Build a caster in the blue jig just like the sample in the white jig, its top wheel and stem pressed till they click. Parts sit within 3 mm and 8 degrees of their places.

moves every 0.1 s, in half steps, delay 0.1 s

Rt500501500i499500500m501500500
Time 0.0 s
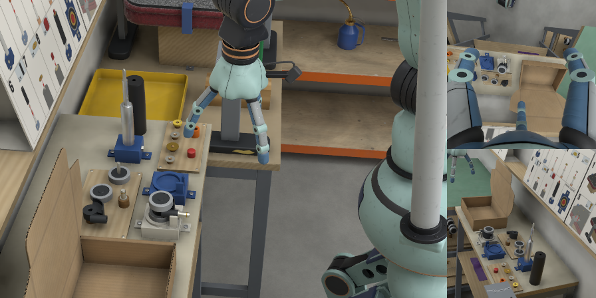C539 R509689487501600501454501411142t500418647i571541647m429541647e579607533

R495506505t500512500i490494500m510494500
R486514515500502500500
R474526527500506500500t500511499i491495499m509495499
R462538539500508500500t500507499i491495499m509495499
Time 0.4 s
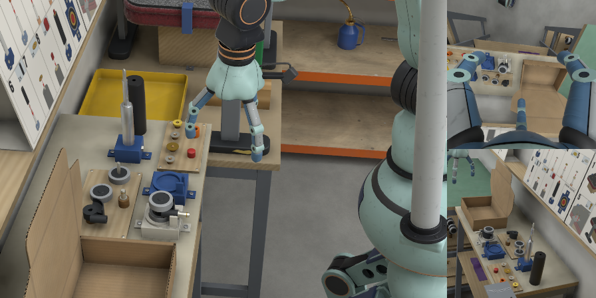C539 R506692490501600500452501412123t500430647i560535647m440535647e577607533

R453548547500508500500t500506500i490495500m510495500
R450552551500508502500t500505500i490494500m510494500
R448554552500510502500t500505500i489494500m511494500
R450554551500508502500t500507500i490494500m510494500
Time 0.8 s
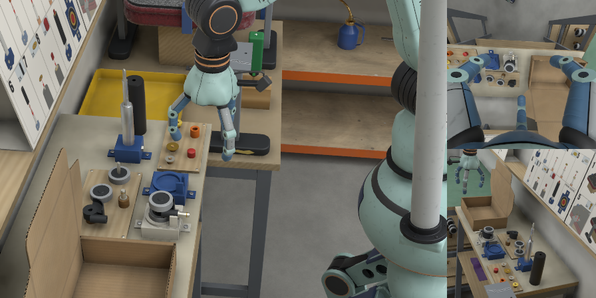C539 R495703500501600500447501415101t500438647i549528647m451528647e569610532

R448554554500506502500t500508500i490494500m510494500
R448552554500508502500t500509500i490494500m510494500
R448552554502508502500t500509500i490494500m510494500
R450554551502506502500t500509500i490494500m510494500
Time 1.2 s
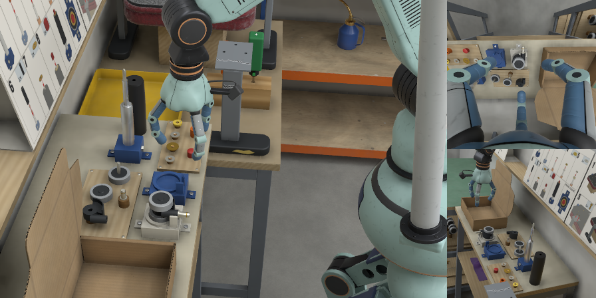C539 R484715512501600500442501418076t500448646i537521647m463521647e559615533

R448554552500506502500t500510500i490494500m510494500
R448554554500506502500t500512500i490494500m510494500
R448554554500506502500t500512500i489494500m511494500
R448554552500506502500t500512500i489494500m511494500
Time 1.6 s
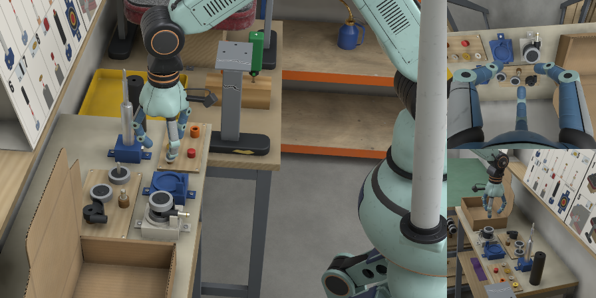C539 R474726522501600500439500421052t500460647i527515647m473516647e550621535

R450554551500506502500t500512500i494496500m506496500
R450554551502508502500t500512500i495497500m505497500
R450554551502508502500t500512500i497498500m503498500
R450554551500508502500t500504498i492495497m508495497
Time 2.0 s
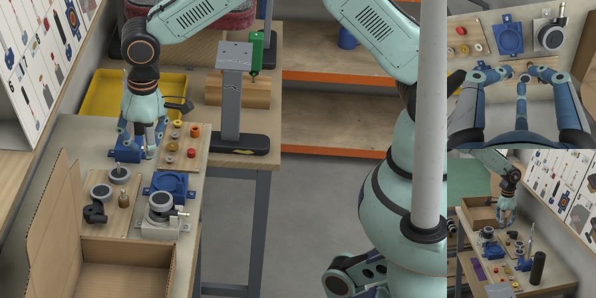C539 R461739535501600500434501425027t500476647i518510647m482510647e536633539

R450554551500508502500t500514493i479488488m521488488
R454552549500508502500t500505498i494497497m506497497
R460546541500508502500t500512496i489494494m511494494
R465538534500508502500t500495505i510507506m490507506
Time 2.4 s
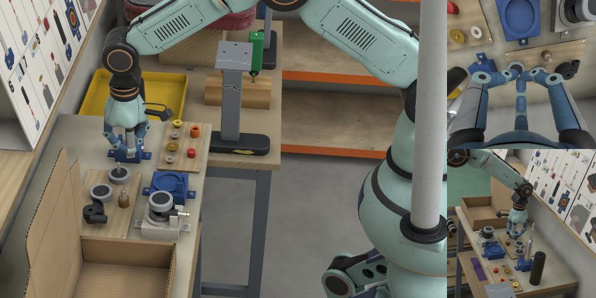C539 R451750545500600500430500429004t500486643i507503642m493504642e527646543

R474530527500508502500t500495504
R483524517500508500500
R492514510500506500500
R497506505t500499500
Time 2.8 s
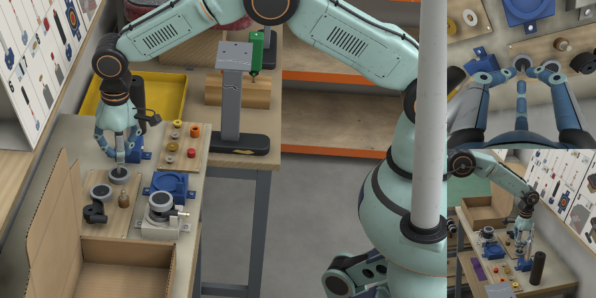C539 R447756549501600500426500433021t500482647i516509647m484509647e523652545

hold
hold
R500502498
R499510496
R497518494
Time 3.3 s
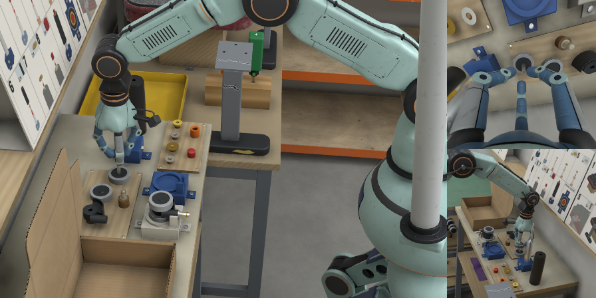C539 R447756549500600500426500433022t500481647i516509647m484509647e523652545

R497528494
R497532496500500502500
R500526498
R502520500
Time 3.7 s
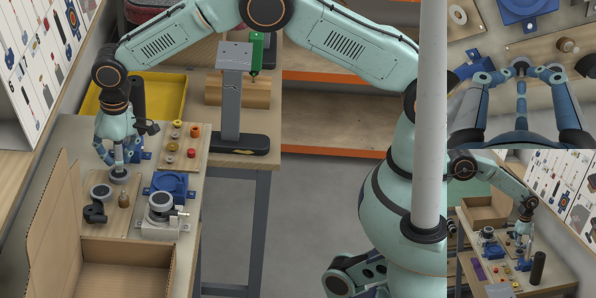C539 R446762548500600500426500433022t500481647i516509647m484510647e522656545

R500510500
hold
R500500500
hold
Rt500505500i495497500m505497500
hold
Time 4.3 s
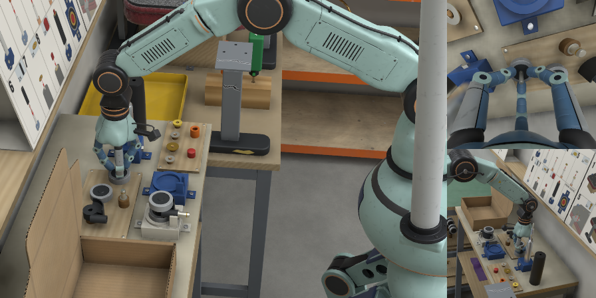C539 R446764548499600500426499433021t500481647i516509647m484509647e521656545

Rt500505500i495497500m505497500
Rt500505500i495497499m505497499
Rt500505500i495497500m505497500
Rt500505500i495497500m505497500
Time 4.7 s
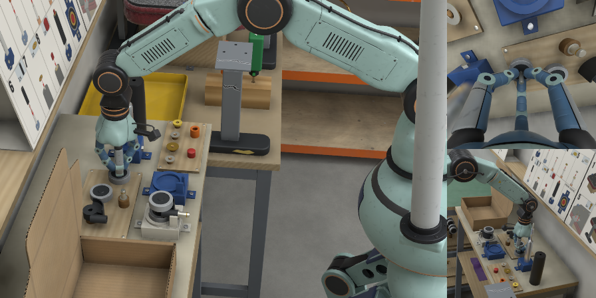C539 R446764548499600500426499433009t500487647i511506647m489506647e521656545

Rt500500499i500499500m502498500
Rt500503498i495497497m504497497
Rt500507496i491495494m508495494
Rt500510495i488494492m511494492
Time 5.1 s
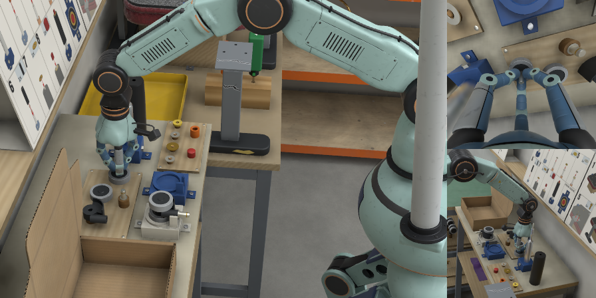C539 R446764548499600500426499433005t500488647i509505647m492504647e521656545

R500498500i489494493m510495493
R502486500m510495494
R508472499500502500500
R525464492500506500500i491493494
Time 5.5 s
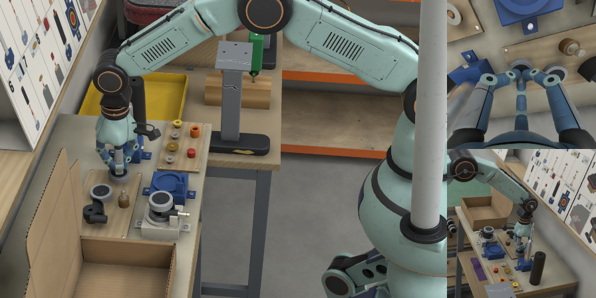C539 R447762548499600500426499433003t500490646i508505646m492504646e522654545

R544462484500510500500
R563466479500512498500
R573474477500512498500
R573484477500510498500
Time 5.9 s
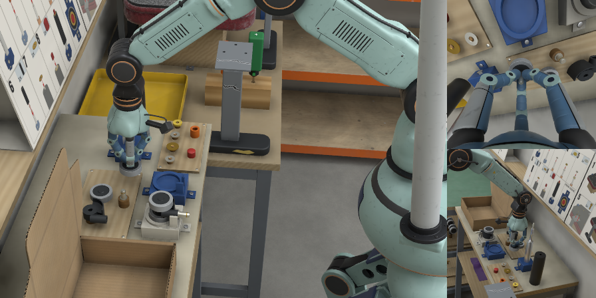C539 R456755545499600500421499438003t500490646i508505646m492504646e528644544

R567492478500510498500
R556500482500508498500
R544504486500508498500
R531504489500508498500
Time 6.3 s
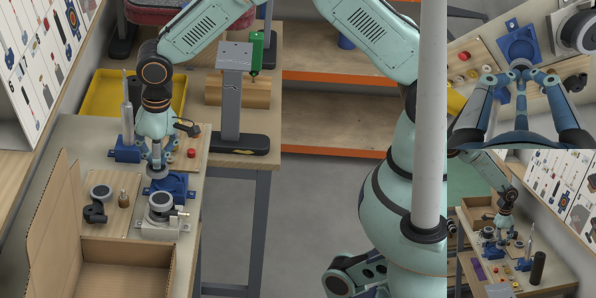C539 R471753541500600500417500445003t500490646i508505646m492504646e537633542

R517506493500508498500
R508504499
hold
hold
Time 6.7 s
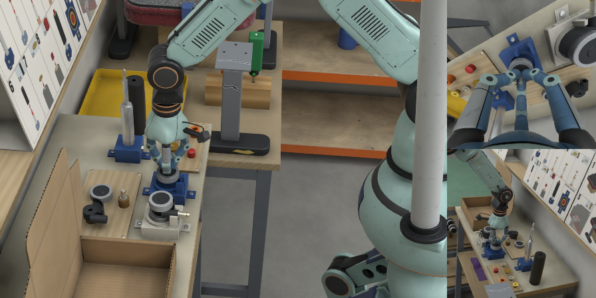C539 R475754539500600500414500448003t500490646i508505646m492504646e538632542

hold
R499504496
R501508492500500502500
R501510494
R502510498
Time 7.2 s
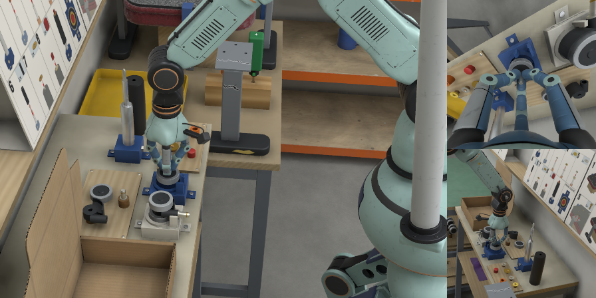C539 R475756538500600500414500448003t500490646i508505646m492504646e537632541

R500510500
R500508500
R500506500
R500506500
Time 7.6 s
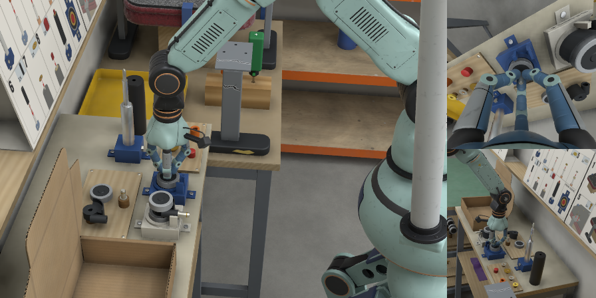C539 R475757538500600500414500448003t500490646i508505646m492504646e537633541

hold
R500502500
hold
hold
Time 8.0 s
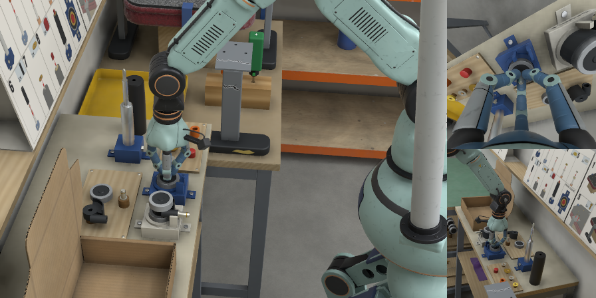C539 R475758538500600500414500448003t500490646i508505646m492504646e536633541

Rt500506497i493494495m507496496
Rt500502499i498498499m502499499
R500498500t500499500i501501500m499501500
Rt500497500i503502500m497502500
Rt500495500i504502500m496502500
Rt500482500i515509500m485508500
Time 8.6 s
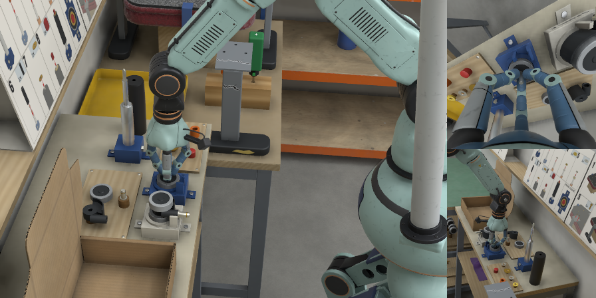C539 R475758538500600500414500448008t500487646i510506646m490506646e536633541

Rt500477500i521512500m479512500
hold
Ri511506500
Rt500497500
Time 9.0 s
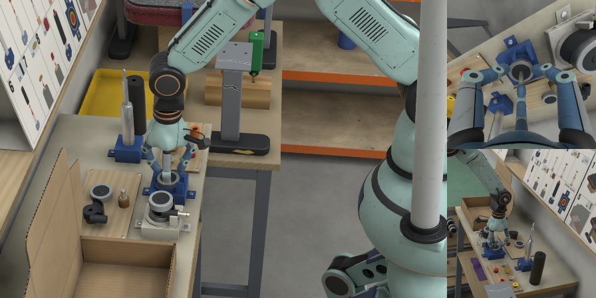C539 R475758538500600500414500448052t500465646i529517646m471516646e536633541

hold
hold
R498484498
R493466495
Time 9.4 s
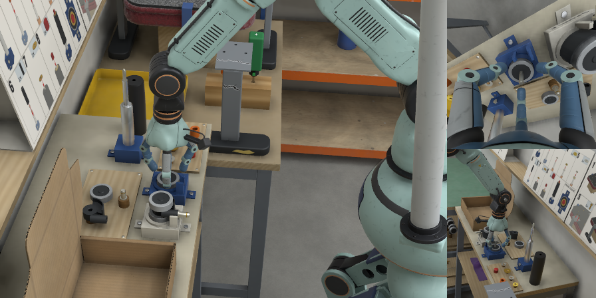C539 R475757538500600500414500448057t500463646i531518646m468518646e537633541

R479450485
R461446472
R438462458
R422486447
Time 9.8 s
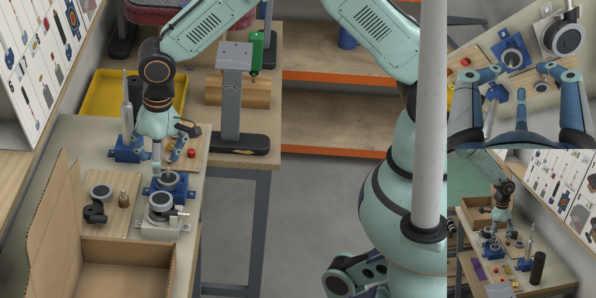C539 R467747532500600500414500448057t500463646i531518646m468518646e537633538

R415508442
R415524444
R424530450
R433532455498498502500
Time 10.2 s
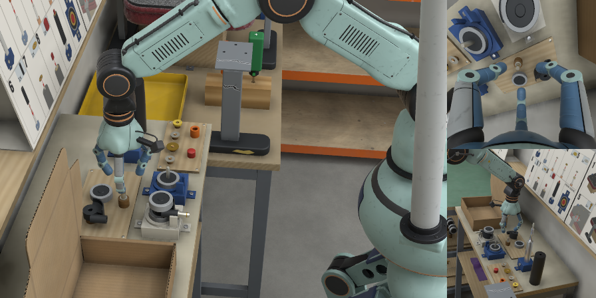C539 R449750520501600501414501448057t500463646i531518646m468518646e525648531

R447532464
R458530471
R468524479
R480518487
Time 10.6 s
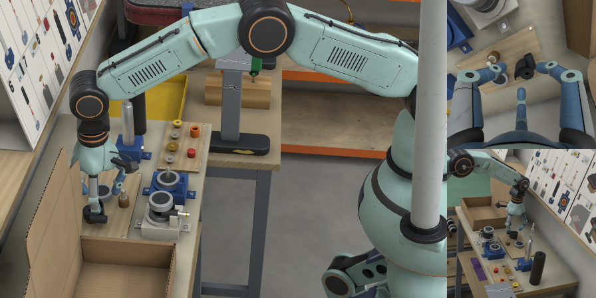C539 R439757514500600500415500448057t500463646i531518646m468518646e519662527

R489510494
hold
R500500500
hold
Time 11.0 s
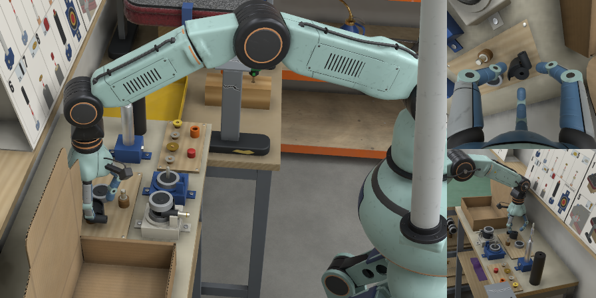C539 R438758513500600500415500448057t500463646i531518646m468518646e518664527

hold
R498508502
R498518502500502500500
R498528502
R498532502
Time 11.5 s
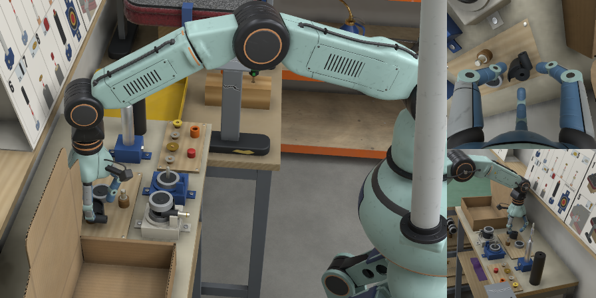C539 R437760513499600500414500448057t500463646i531518646m468518646e517666527

R498526500
R500516500
R500510500
hold
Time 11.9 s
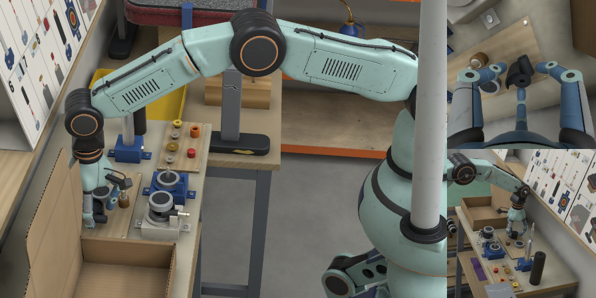C539 R437765513500600500414500448057t500463646i531518646m468518646e516668527

hold
hold
Rt500505500i496498500m504498500
hold
Rt500505500i496498500
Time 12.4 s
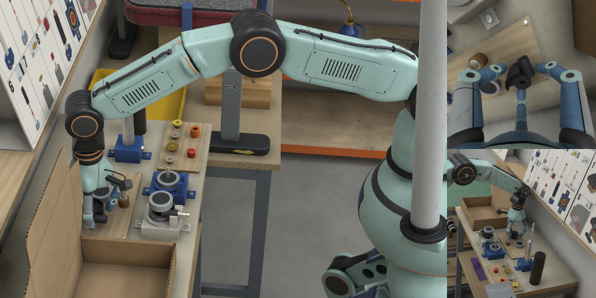C539 R437766513499600500414500448051t500467646i529517646m471517646e516668527

Rt500505500i496497500m503498500
Rt500505500i496497500m503498500
Rt500505500i496497500m503498500
Rt500499500i501500500m503498501
Rt500503499i496497498m503498499
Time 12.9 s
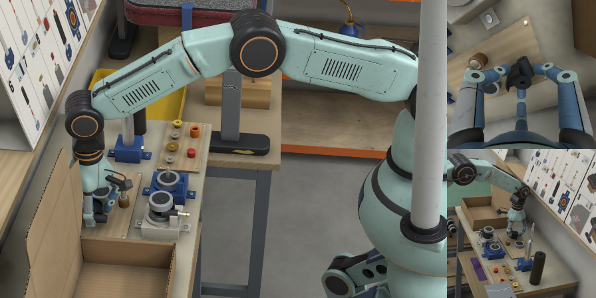C539 R437766513499600500414500448044t500471647i526515647m474515646e516668527

Rt500507497i491495496m507496497
Rt500511496i487493495m510494495
R502492500t500510497m510495496
R504476501
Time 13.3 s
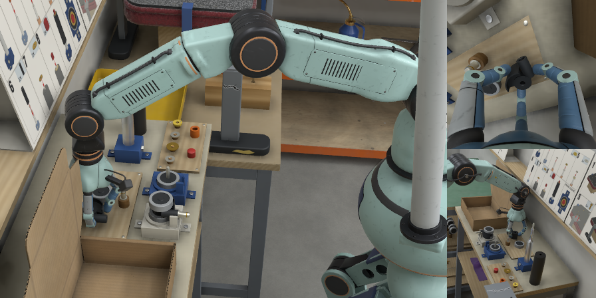C539 R437766513500600500414500448042t500472646i526515646m475514646e516668527

R516460509
R534448522500500498500t500508497
R555446535
R573452544
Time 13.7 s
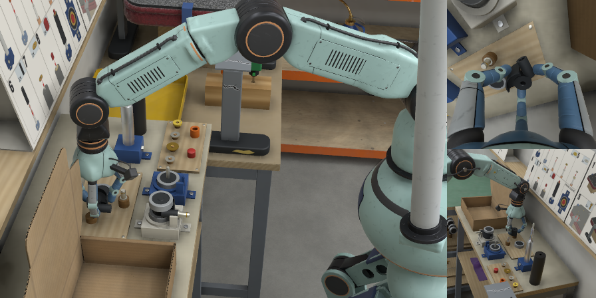C539 R443756517500600500414500448042t500472646i526515646m475515646e522654530

R582460551
R586466554
R584474550
R577480548
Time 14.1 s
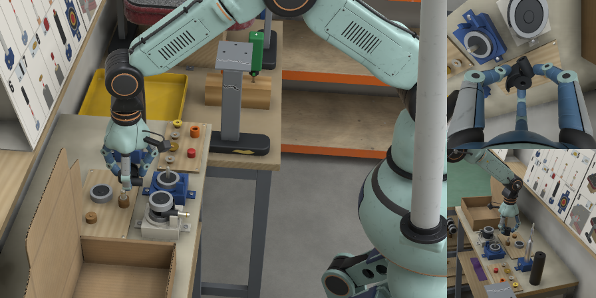C539 R458749526499600500414499448042t500472646i526515646m475515646e531639535

R566488541
R555496535
R543504525
R527510518
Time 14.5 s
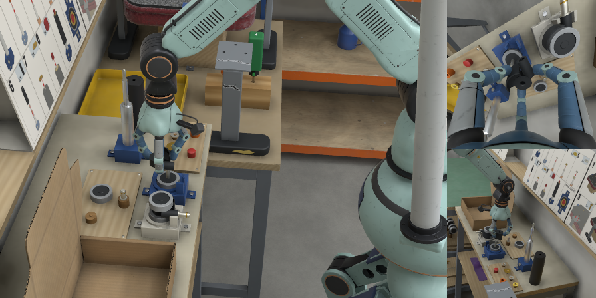C539 R474746536500600500414499448042t500472646i526515646m475515646e542628541

R514510510
R507504503
hold
R500500500
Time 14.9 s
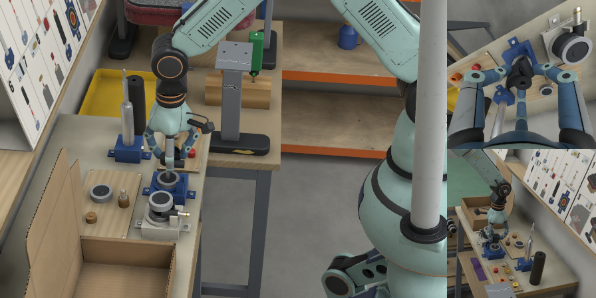C539 R477748538500600500414500448042t500472646i526515646m475515646e542627541

hold
hold
R500508500500506500500
R502516500500510500500
R502518500
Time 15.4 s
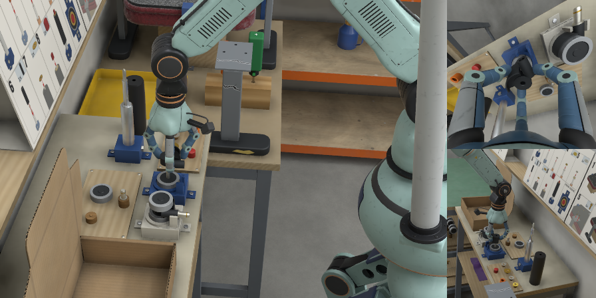C539 R477749538500600500413500451042t500472646i526515646m475515646e541628541

R500514500500502502500
R500512500
R500512500
R500514500
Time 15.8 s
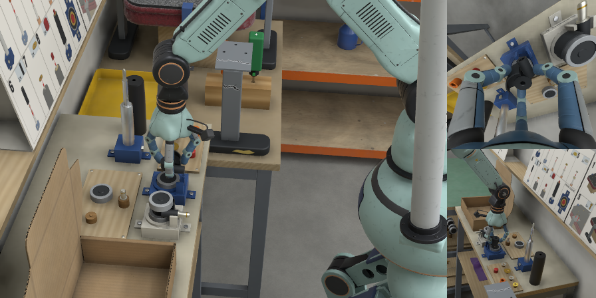C539 R477752538500600500412500452042t500472646i526515646m475515646e541629541

R500516500
R500516500
R500518500
R500518500
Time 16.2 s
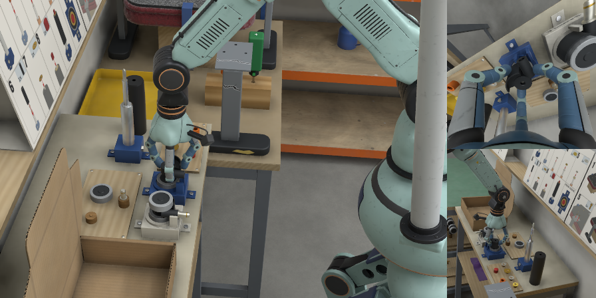C539 R477755538500600500412500452042t500472646i526515646m475515646e538631541

R500516500
R500512500
R500510500
hold
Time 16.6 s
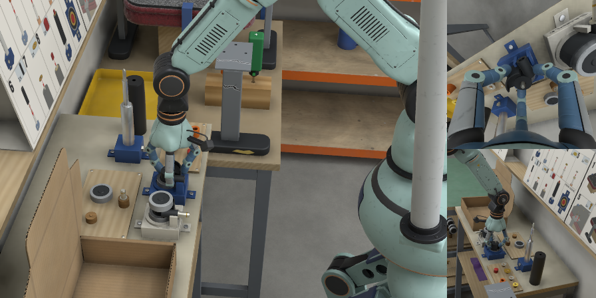C539 R477759538500600500412500452042t500472646i526515646m475515646e537633541

R500502500
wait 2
Rt500504499i494496499m505497499
Rt500499500i499500500m501500500
Rt500498500i502501500m498501500
R500500500t500496500i503502500m496502500
Rt500490500i508504500m492505500
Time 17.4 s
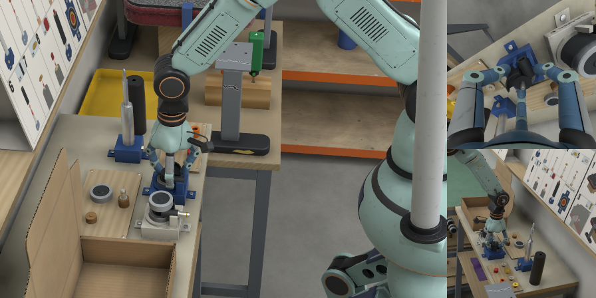C539 R477759538499600500412499452046t500469646i528516646m473516646e537633541

Ri507504500m492505500
Rt500494500m494503500
Ri502501500m498501500
hold
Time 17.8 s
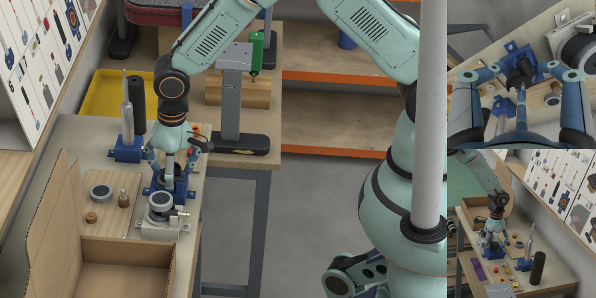C539 R477759538499600500412499452063t500461646i534520647m466520646e537633541

hold
R498484500
R494464501500502500500
R484444499500506500500
R469436495500510498500
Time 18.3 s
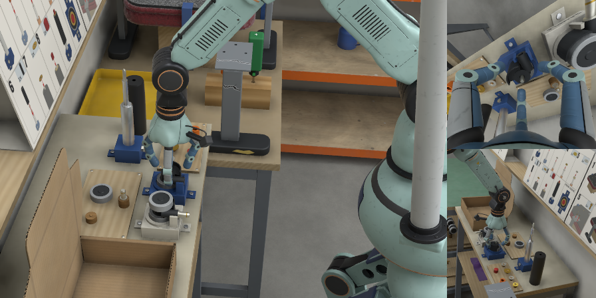C539 R475752538499600500411499454063t500461646i534520647m466520646e540630541

R437452491500516498500
R413482489500520500500
R403516488500520500500
R407540488500520500500
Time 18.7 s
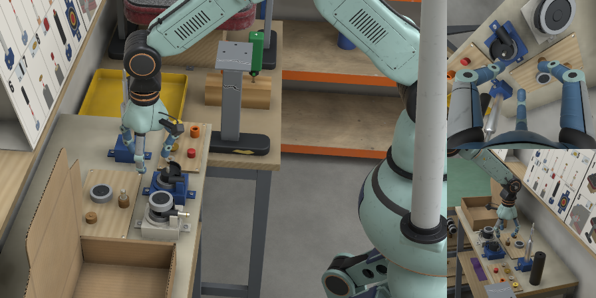C539 R459747536500600500406500467063t500461646i534520647m466520646e532638539

R417550490500518500500
R430552492500516502500
R444548493500514502500
R457542495500514502500
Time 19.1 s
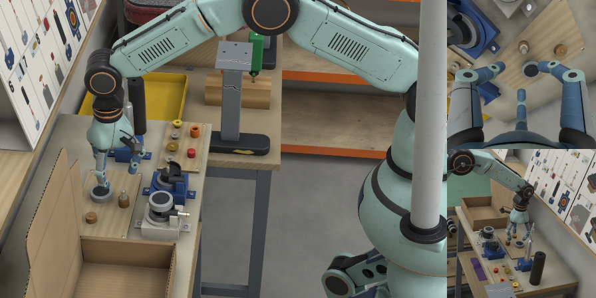C539 R443758533501600500402501479063t500461646i534520647m466520646e520657537

R471530497500512502500
R486520498500510502500
R494510499
hold
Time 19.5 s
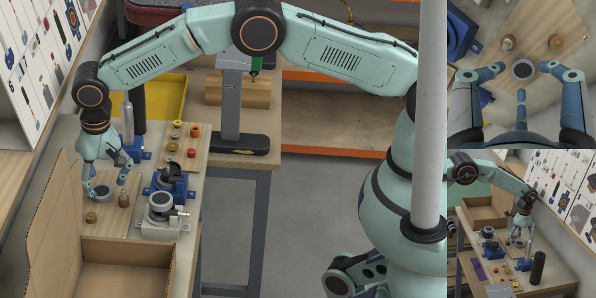C539 R439762533501600500401501486063t500461646i534520647m466520646e518664537

hold
hold
R498506500498500500500
R498514500498500502500
R498522500
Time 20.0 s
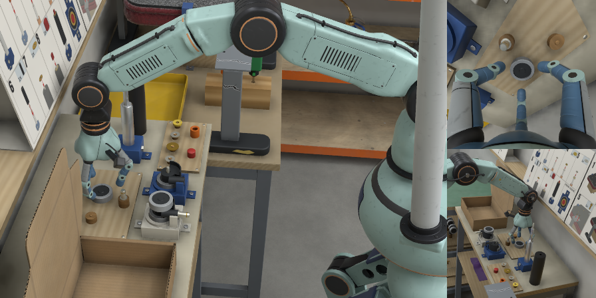C539 R438763533500600500401500486063t500461646i534520647m466520646e517664537

R498524500
R498520500
R500516500
hold
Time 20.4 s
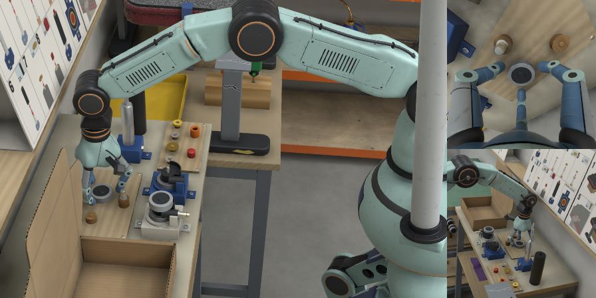C539 R438768533499600500401499486063t500461646i534520647m466520646e516667537

hold
hold
Rt500505500i496498500m504498500
hold
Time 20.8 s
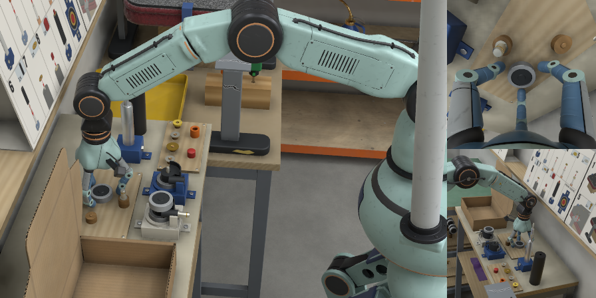C539 R438769533499600500401499486061t500462646i534519647m466520646e516667537

Ri496498500
Rt500505500i496498500m504498500
Ri496498500m503498500
Rt500505500i496498500m503498500
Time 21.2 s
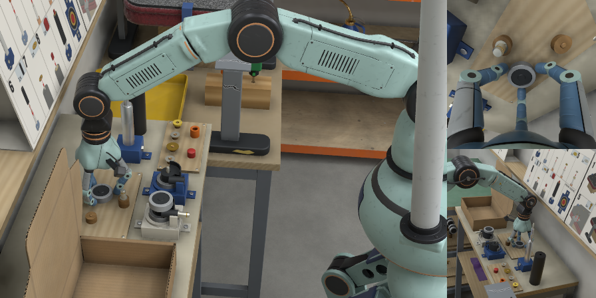C539 R438768533499600500401499486050t500468646i529517647m471517646e516667537

Rt500505500i496497500m503498500
Rt500499500i500499500m503498500
Rt500503499i496497499m504498499
Rt500509496i488493495m511494496
Rt500516495i481490492m517490493
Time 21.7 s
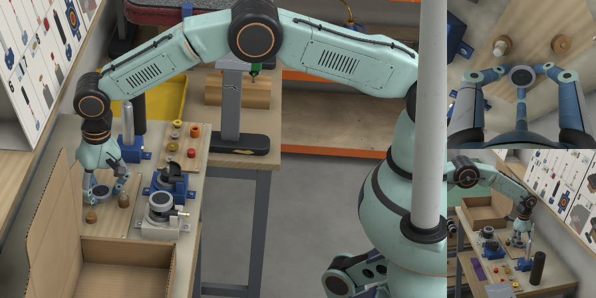C539 R438768533499600500401499486046t500469647i527515647m473516646e516667537

Rt500516494i480489491m518489492
R502492502i481489492
R504478501t500514495
R513462502500504500500
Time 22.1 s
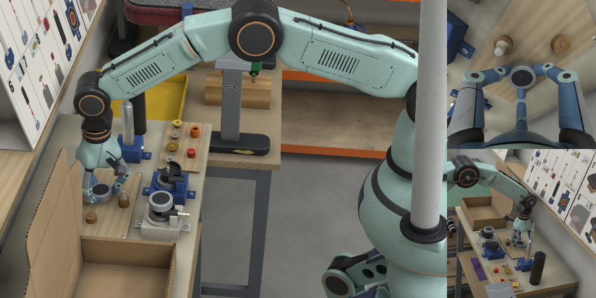C539 R438767533499600500401499486044t500472646i526515646m473515646e517666537

R529450503500510500500
R548442506500514500500
R567442511500516498500
R579450513500518498500
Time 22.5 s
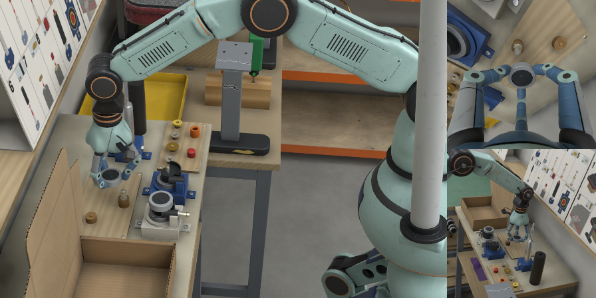C539 R448755535499600500400499495044t500472646i526515646m473515646e525649538

R585458512500518498500
R583468512500518498500
R579478511500518498500
R568490508500516498500
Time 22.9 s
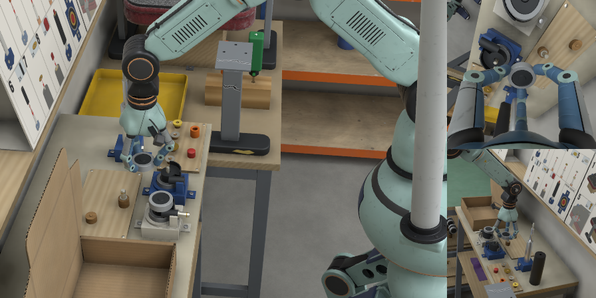C539 R466747537499600500400499509044t500472646i526515646m473515646e537633541

R552498507500516498500
R536506506500514498500
R519510503500510498500
R508508501500506498500
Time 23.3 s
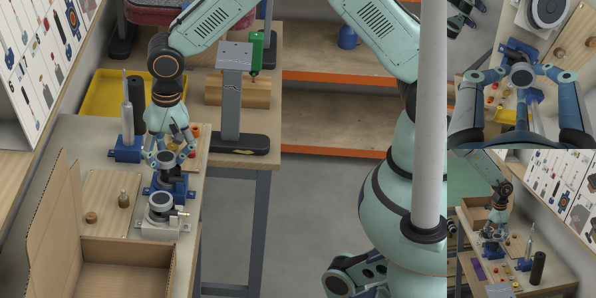C539 R475748538499600500402499519044t500472646i526515646m473515646e541628541

R502504500500504498500m519490492
hold
hold
R502506500
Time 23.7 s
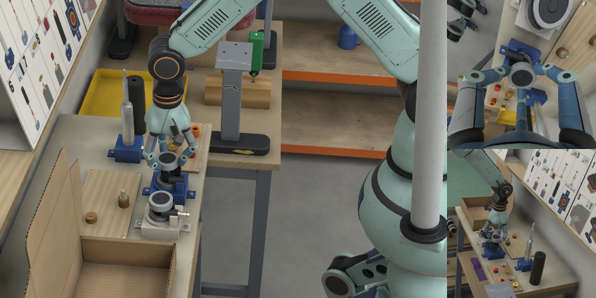C539 R475749538500600500402500521044t500472646i526515646m473516646e541629541

R502512500
R500514500
R500512500
R500510500
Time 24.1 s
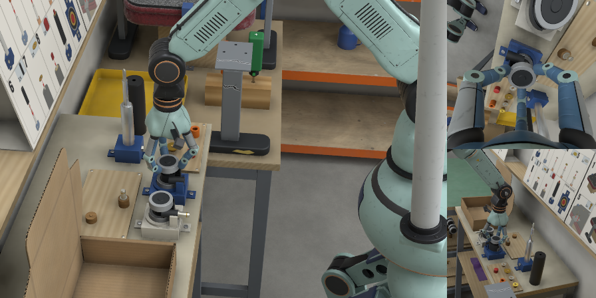C539 R475751538500600500402500521044t500472646i526515646m474516646e540630541

R500510500
hold
hold
hold
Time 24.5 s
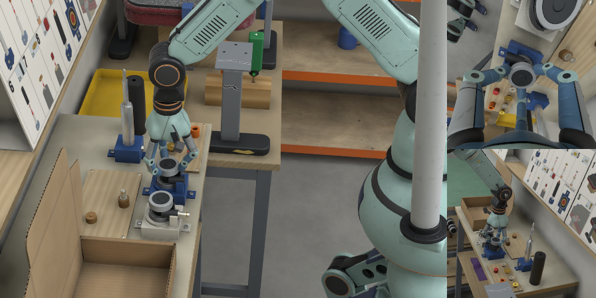C539 R475753538500600500402500521044t500471646i526515646m473516646e539631541

Rt500507498i490495497m510495497
Rt500501500i499500500m501500500
Rt500498500i502501500m498501500
Rt500496500i503502500m496502500
Rt500496500i503502500
hold
Rt500497500
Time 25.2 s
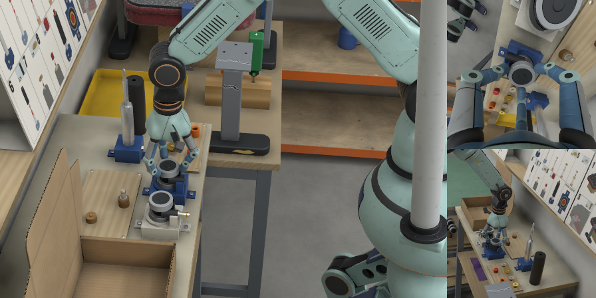C539 R475753538500600500402500521053t500467646i530518647m470518646e539630541

Ri501500500
R500492502t500498500i501500500
R498480502
R498478500t500499500
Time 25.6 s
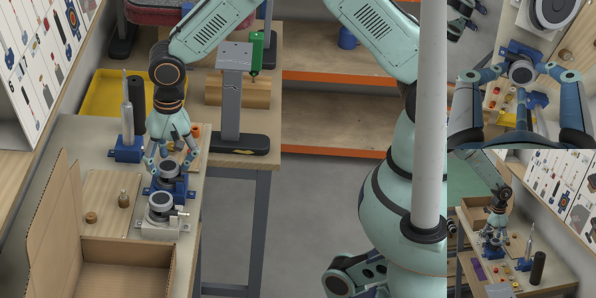C539 R475750539500600500402500521055t500464646i531518647m469518646e540630542

R500488500
Rm499500500
hold
hold
Rt500511500i490494500m510495500
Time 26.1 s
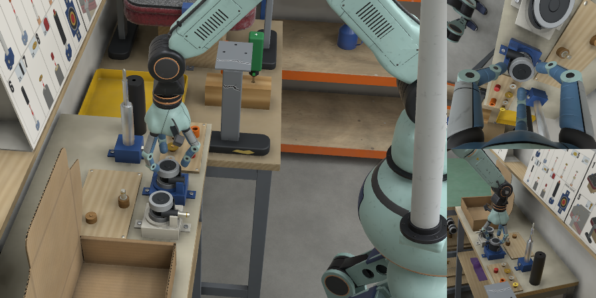C539 R475749539500600500402500521056t500464646i531518647m469518646e541629542

hold
Rt500512500i490494500m510494500
Rt500512500i489494500m510494500
Rt500501500i497499499m501499500
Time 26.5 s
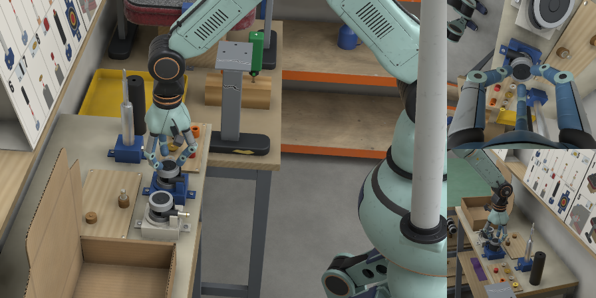C539 R475749539500600500402500521030t500478647i520512647m480512646e541629542

Rt500506498i491495496m508495497
Rt500503500i497498500m504498500
Rm503498501
Rt500502501m501499502
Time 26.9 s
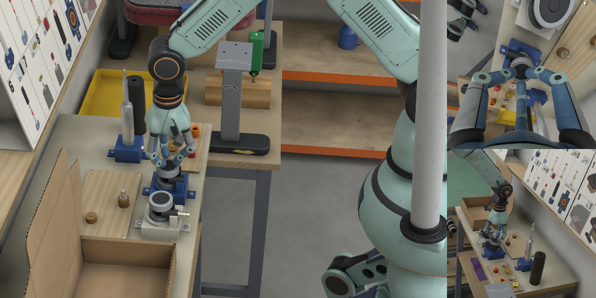C539 R475749539500600500402500521019t500482646i514508645m485509646e541629542

Rt500505498i494496497m506496497
R500506500t500501500i499500500m501499500
R500518500i501500500
R500522500t500498501
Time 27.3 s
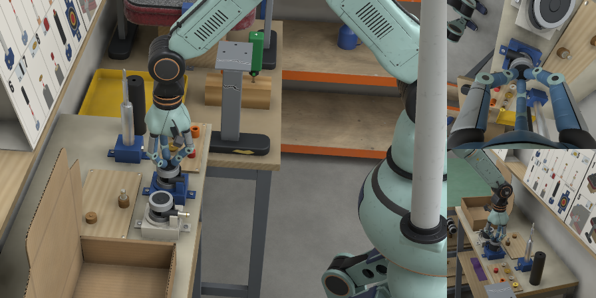C539 R475751539500600500402500521013t500485646i512507646m487507646e540630542

R500518500i502501501
R500522500t500498501m498502501
Ri503501502
Ri503501502m498502502
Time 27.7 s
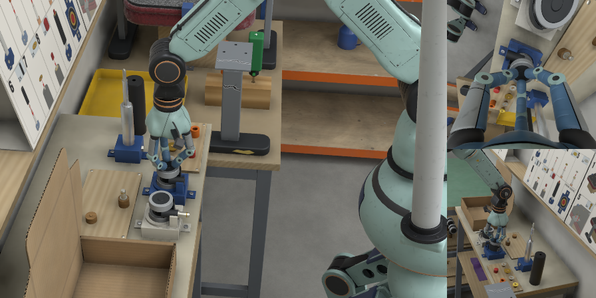C539 R475751539500600500402500521014t500485645i513507645m487507645e540630542

Rt500500501i499499500m501499500
Rt500503498i494496497m506497497
Rt500507497i490494495m510494495
R498520500
R496510501t500503500i496497498m505497498
R494494501t500497502i503502501m498502501
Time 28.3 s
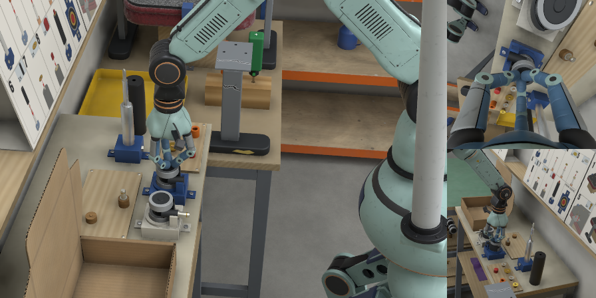C539 R476752538501600500402501521000t500490642i506503642m493503642e539630542

R489478498500502502500t500492504i508506504m492506504
R487462494500508502500t500491503i510507504m490507504
R473464484500518502500i508505503m492505503
R451484474500526500500t500497501
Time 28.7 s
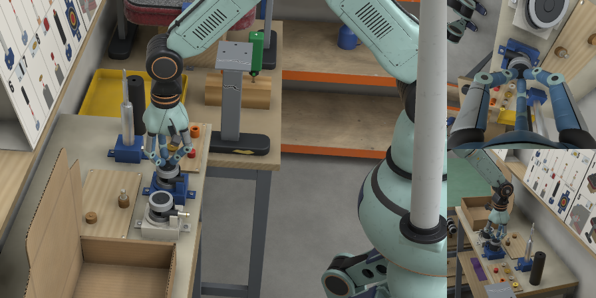C539 R473746538500600500403500525018t500482646i514508646m486508646e541629541

R438510468500530498500
R431530465500530500500
R437538466500528502500
R449538472500526502500
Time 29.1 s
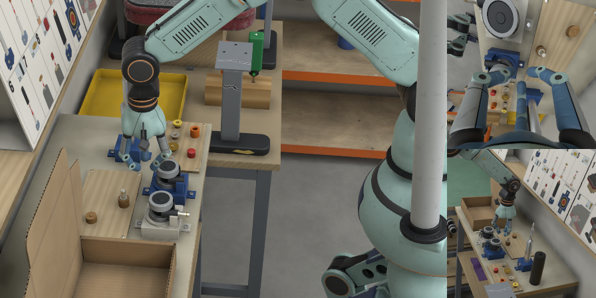C539 R462748532500600500410500543023t500480647i517510646m484510646e533637538

R462532482500522502500
R476524488498518502500
R486516492498514500500
R493508495500510500500
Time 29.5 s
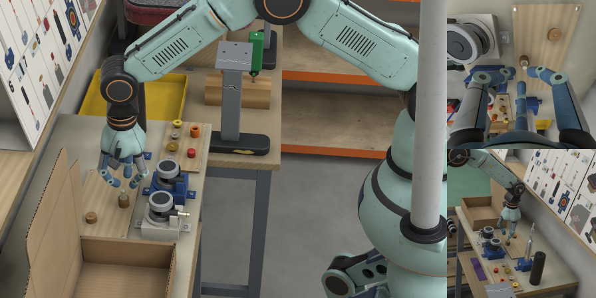C539 R452755527500600500419500559023t500480647i517510646m484510646e526647535

R498506498500506500500
hold
hold
hold
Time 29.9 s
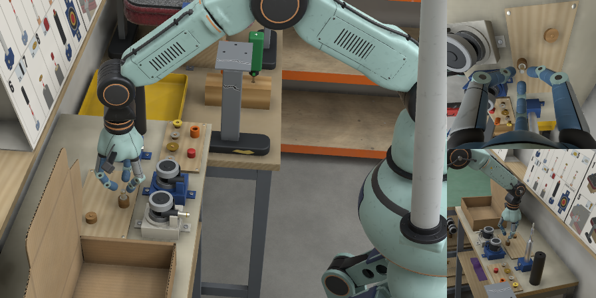C539 R452756526500600500422500562023t500480647i517510646m484510646e525648535

R500508500500502502500
R500516500
R500522500
R500524500
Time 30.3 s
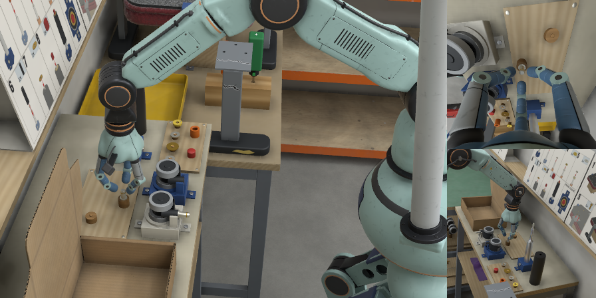C539 R452759526499600500422499563023t500480647i517510646m484510646e525649535

R500522500
R500516500
R498508500
hold
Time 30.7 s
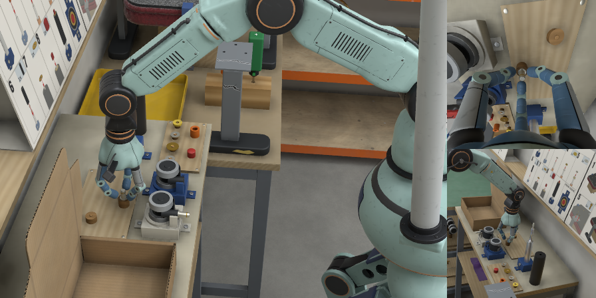C539 R452763526500600500422500563023t500480647i517510646m484510646e523651535

hold
hold
Rt500505500i496498500m504498500
hold
Rt500505500i496497500m504497500
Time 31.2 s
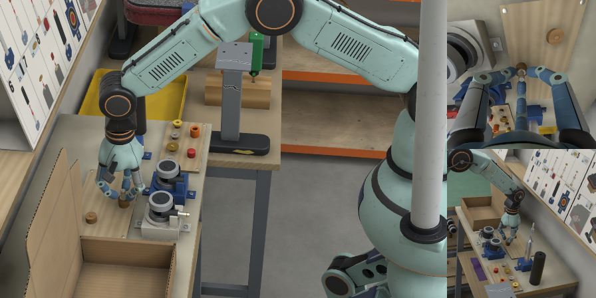C539 R452763526499600500422499563017t500484647i514509647m486509647e523651535

Rt500505500i496497500m504497500
Rt500505500i496497500m504497500
Rt500505500i495498500m504498500
Rt500501500i497499500m505498500
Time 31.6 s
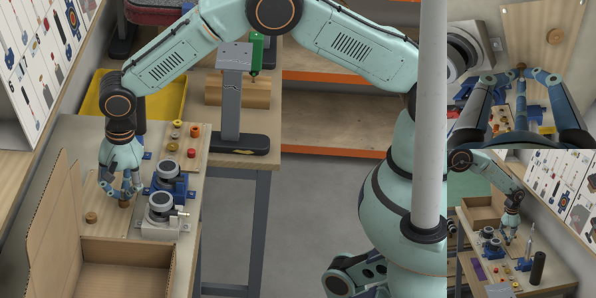C539 R452763526499600500422499563008t500488647i511506647m489506647e523651535

Rt500503498i496498498m504498498
Rt500507496i491494494m509495494
Rt500511494i486492491m513492491
R500492500t500511494i486492491m513492491
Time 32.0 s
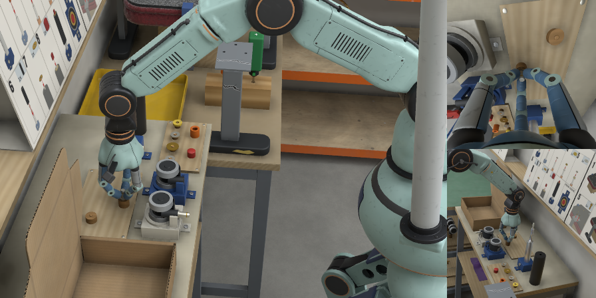C539 R452763526499600500422499563006t500489646i510505647m491505646e523651535

R502478500m513493492
R502460500i487492492
R500442500
R500434500
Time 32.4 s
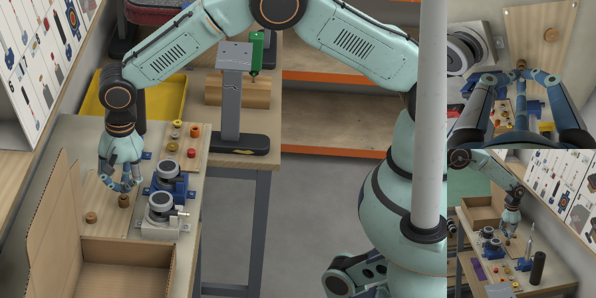C539 R452754526499600500422499563005t500490646i510505646m491505646e526646535

R500436500
R500444500
R500454500
R500468500
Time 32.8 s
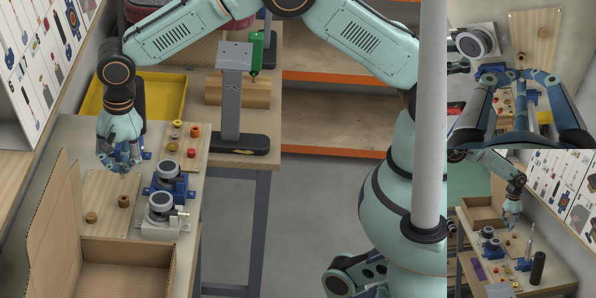C539 R452742526499600500422499563005t500490646i510505646m491505646e530641535

hold
hold
hold
hold
B499500500
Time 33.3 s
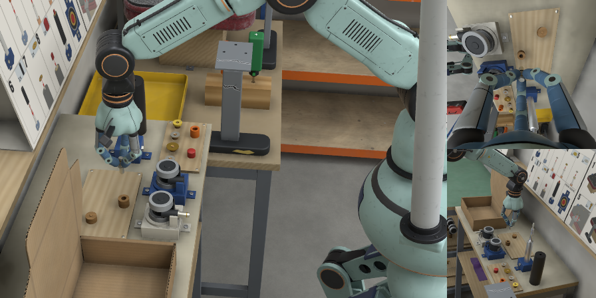C539 R452740526499600500422499563005t500490646i510505646m491505646e530640535

B491500500
B477500500
B462500500
R508494497 B451500500
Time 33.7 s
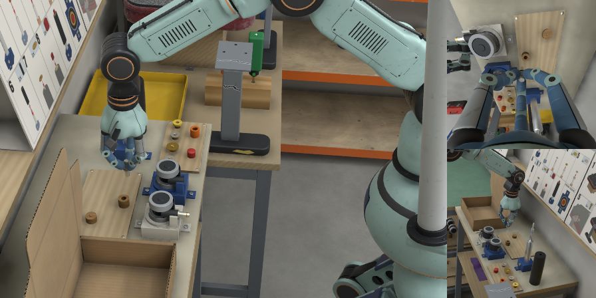C539 R459741523500600500422500563005t500490646i510505646m491505646e538640531

B445500500
B446500500
B453500500
B464500500
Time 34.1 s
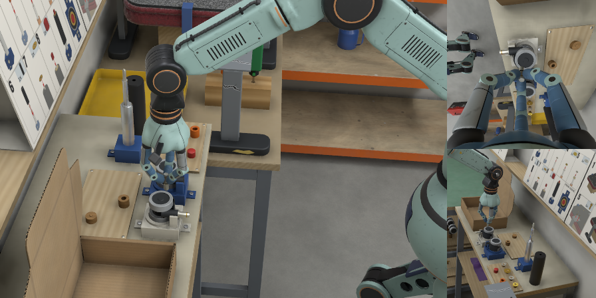C539 R478740513499600500422499563005t500490646i510505646m491505646e554640523

B479500500
hold
hold
hold
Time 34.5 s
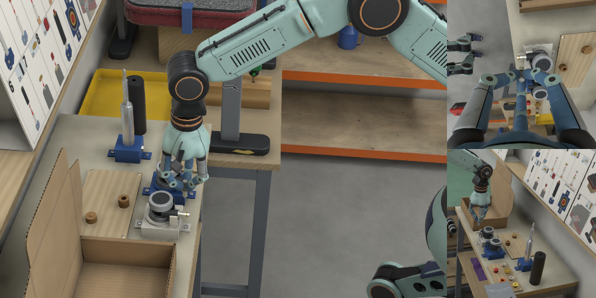C539 R485740509499600500422499563005t500490646i510505646m491505646e564640518

Rt500510495i488491492
hold
hold
hold
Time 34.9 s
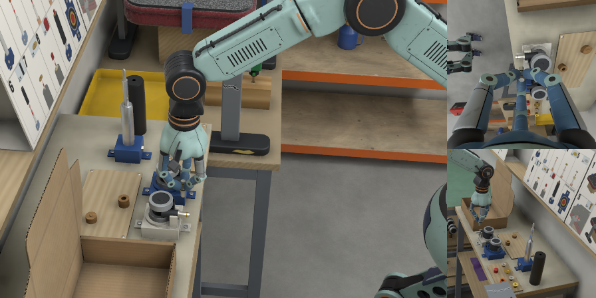C539 R485740509499600500422499563005t500489646i510505646m491505646e563640518

R503502504499502504500
R505504507498502513500
R508504513497504519500
R511506518498506525500
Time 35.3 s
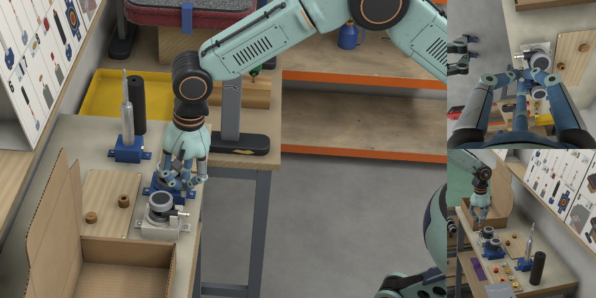C539 R486741511491600499424494565005t500489646i510505646m491505646e567636519

R514510520497506529500
R516510522496506533500
R516512524496508535500
R516512522496508535500
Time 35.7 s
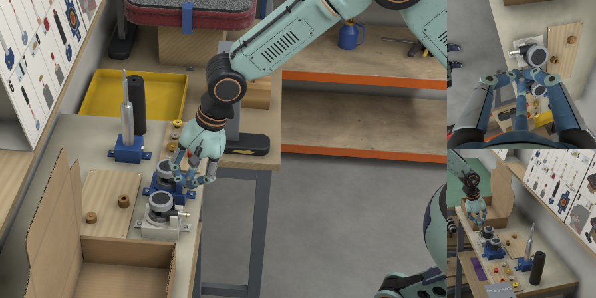C539 R488743516467595497431478569005t500489646i510505646m491505646e575628522

R516514520494508534500
R516514522494508534500
R514514522496508535500
R512516520496508535500
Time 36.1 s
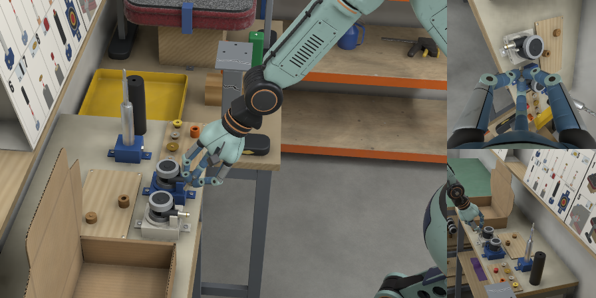C539 R491746520444583496443465574005t500489646i510505646m491505646e578625525

R511518518496508533500
R513518518494508534500
R513518518494508536500
R511520518496508535500
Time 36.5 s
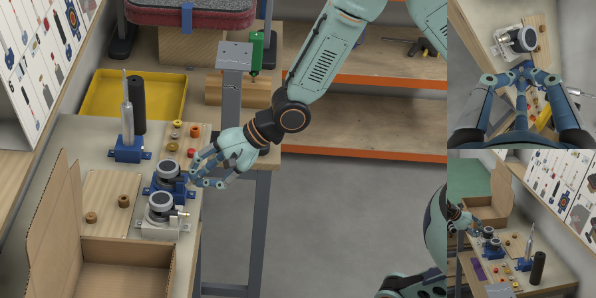C539 R493750524425566497458456579005t500489646i510505646m491505646e575629528

R511520518496508535500
R511520516494508536500m512492492
R511520514494508536500
R509522515496508535500
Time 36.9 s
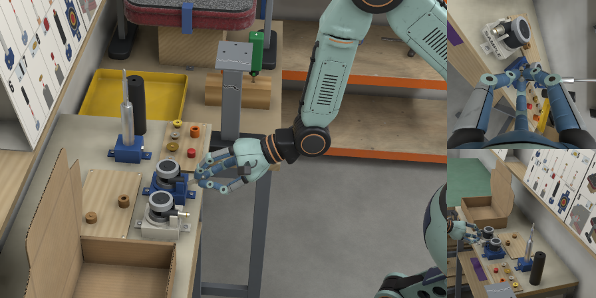C539 R495753528410544499475450583005t500489646i510505646m491505646e565639531

R509524515496508535500
R508524513496506537500
R506522511498506535500
R506520511497506531500
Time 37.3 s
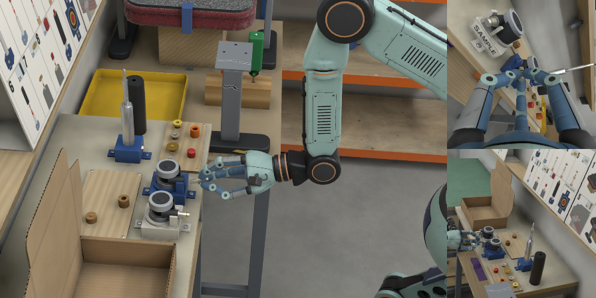C539 R496757531402520503492449586005t500489646i510505646m491505646e555658534

R506518509497504527500
R505516507498504525500
R503514506499504518500
R503510504500502514500
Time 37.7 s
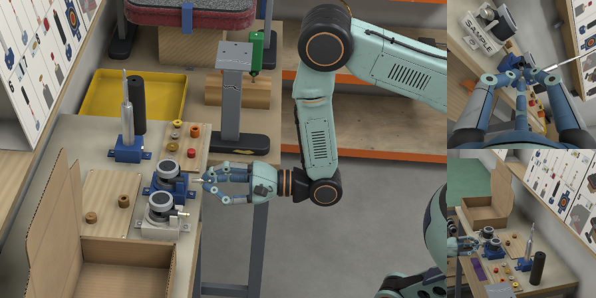C539 R497760533400503506504450587005t500489646i510505646m491505646e550672535

hold
R500502500
hold
hold
R489500498
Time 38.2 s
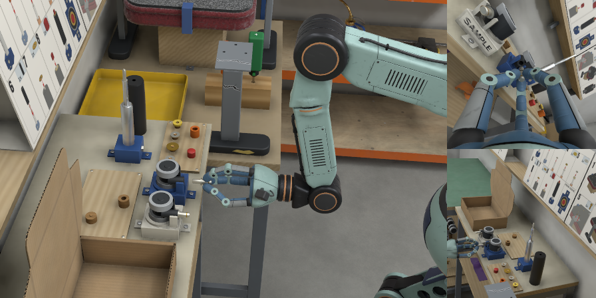C539 R498761533400500507506450586005t500489646i510505646m491505646e549675535

R479498496
R479498496
R486500498
R490500502
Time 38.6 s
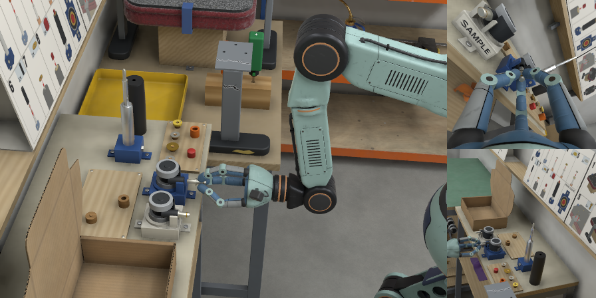C539 R494761532400500507506450586005t500489646i510505646m491505646e549674534

R490500502
R486500502
R484500501
R484498501
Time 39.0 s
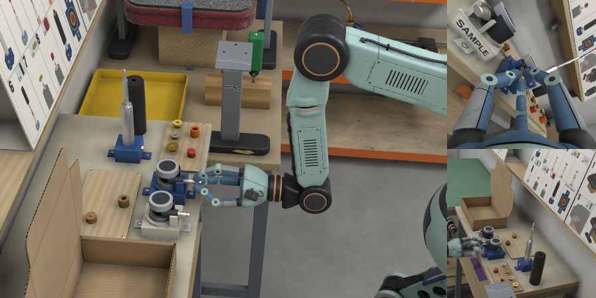C539 R491761532400500507506450586005t500489646i510505646m491505646e549674534

R486498500
R488500500
R490500502
R492500501
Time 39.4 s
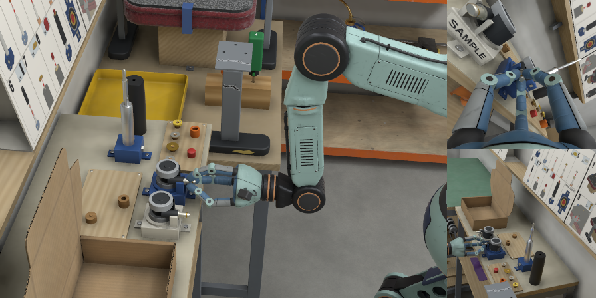C539 R488761532400500507506450586005t500489646i510505646m491505646e549674534

R492500501
hold
hold
R498500500
R502500500
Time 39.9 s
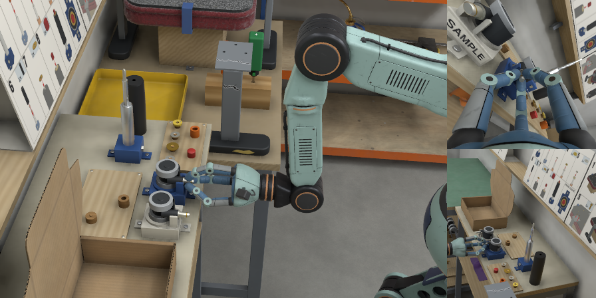C539 R488760533400500507506450586005t500489646i510505646m491505646e549674534

hold
R502500500
hold
hold
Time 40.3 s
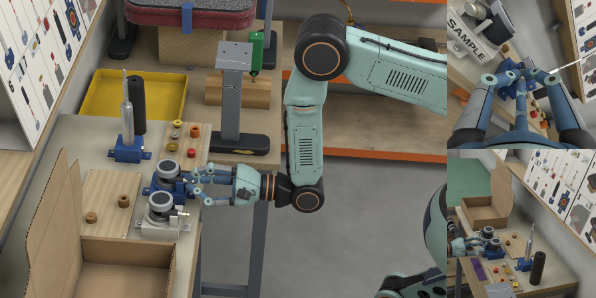C539 R488761533400500507506450586005t500489646i510505646m491505646e549674534

Rt500508496i491493494m509495495
Rt500503499i497498499m503498499
Rt500499500i501501500m499500500
Rt500497500i503502500m497501500
Rt500495499i504502499m496502499
Rt500487500i510506500m489507500
Rt500489500
Rt500493501m493505501
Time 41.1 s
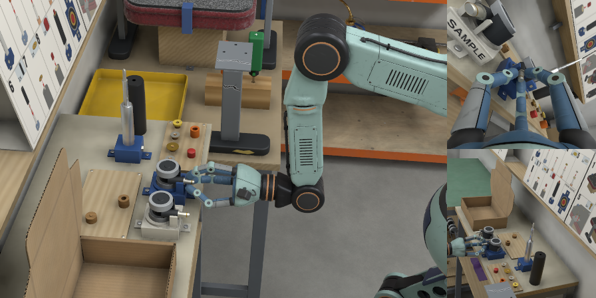C539 R488761532400500507506450586023t500480646i517509646m484509646e549674534

Rt500499500
hold
R502500500
R512500498
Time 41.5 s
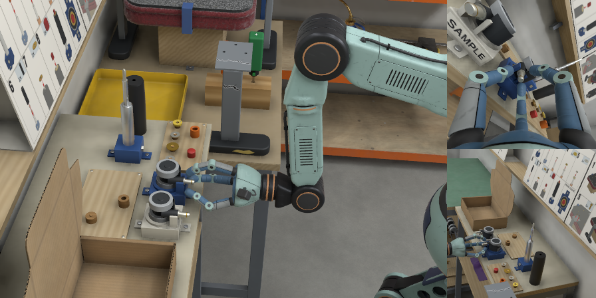C539 R488761532400500507506450586032t500476647i521512647m479512647e549674534

R524500498
R540498497
R552492497
R554474497
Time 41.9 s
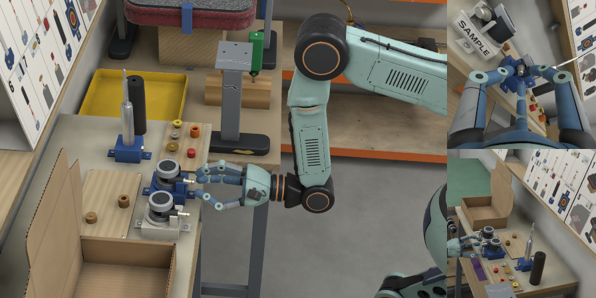C539 R497760532400500507506450586032t500476647i521512647m479512647e549673534

R546456496
R536452496
R526454498
R518462499
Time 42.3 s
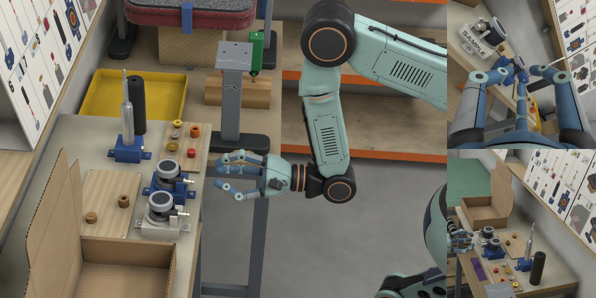C539 R505750531400501507505450586032t500476647i521512647m479512647e552664535

R514468500
R506482499
hold
R500500500
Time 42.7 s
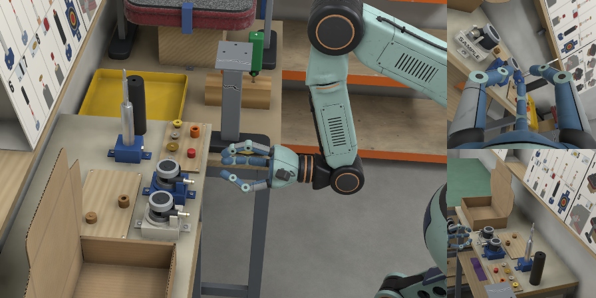C539 R507746531400500507506450586032t500476647i521512647m479512647e554660534

hold
hold
hold
hold
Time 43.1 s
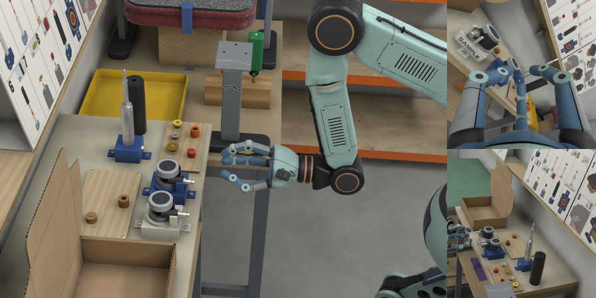C539 R507746531400500507506450586032t500476647i521512647m479512647e554660535

hold
hold
hold
hold
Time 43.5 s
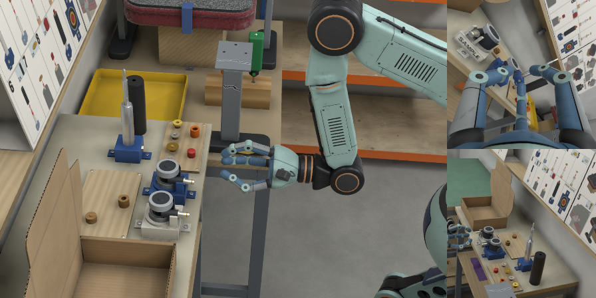C539 R507746531400500507506450586032t500476647i521512647m479512647e554660535

done
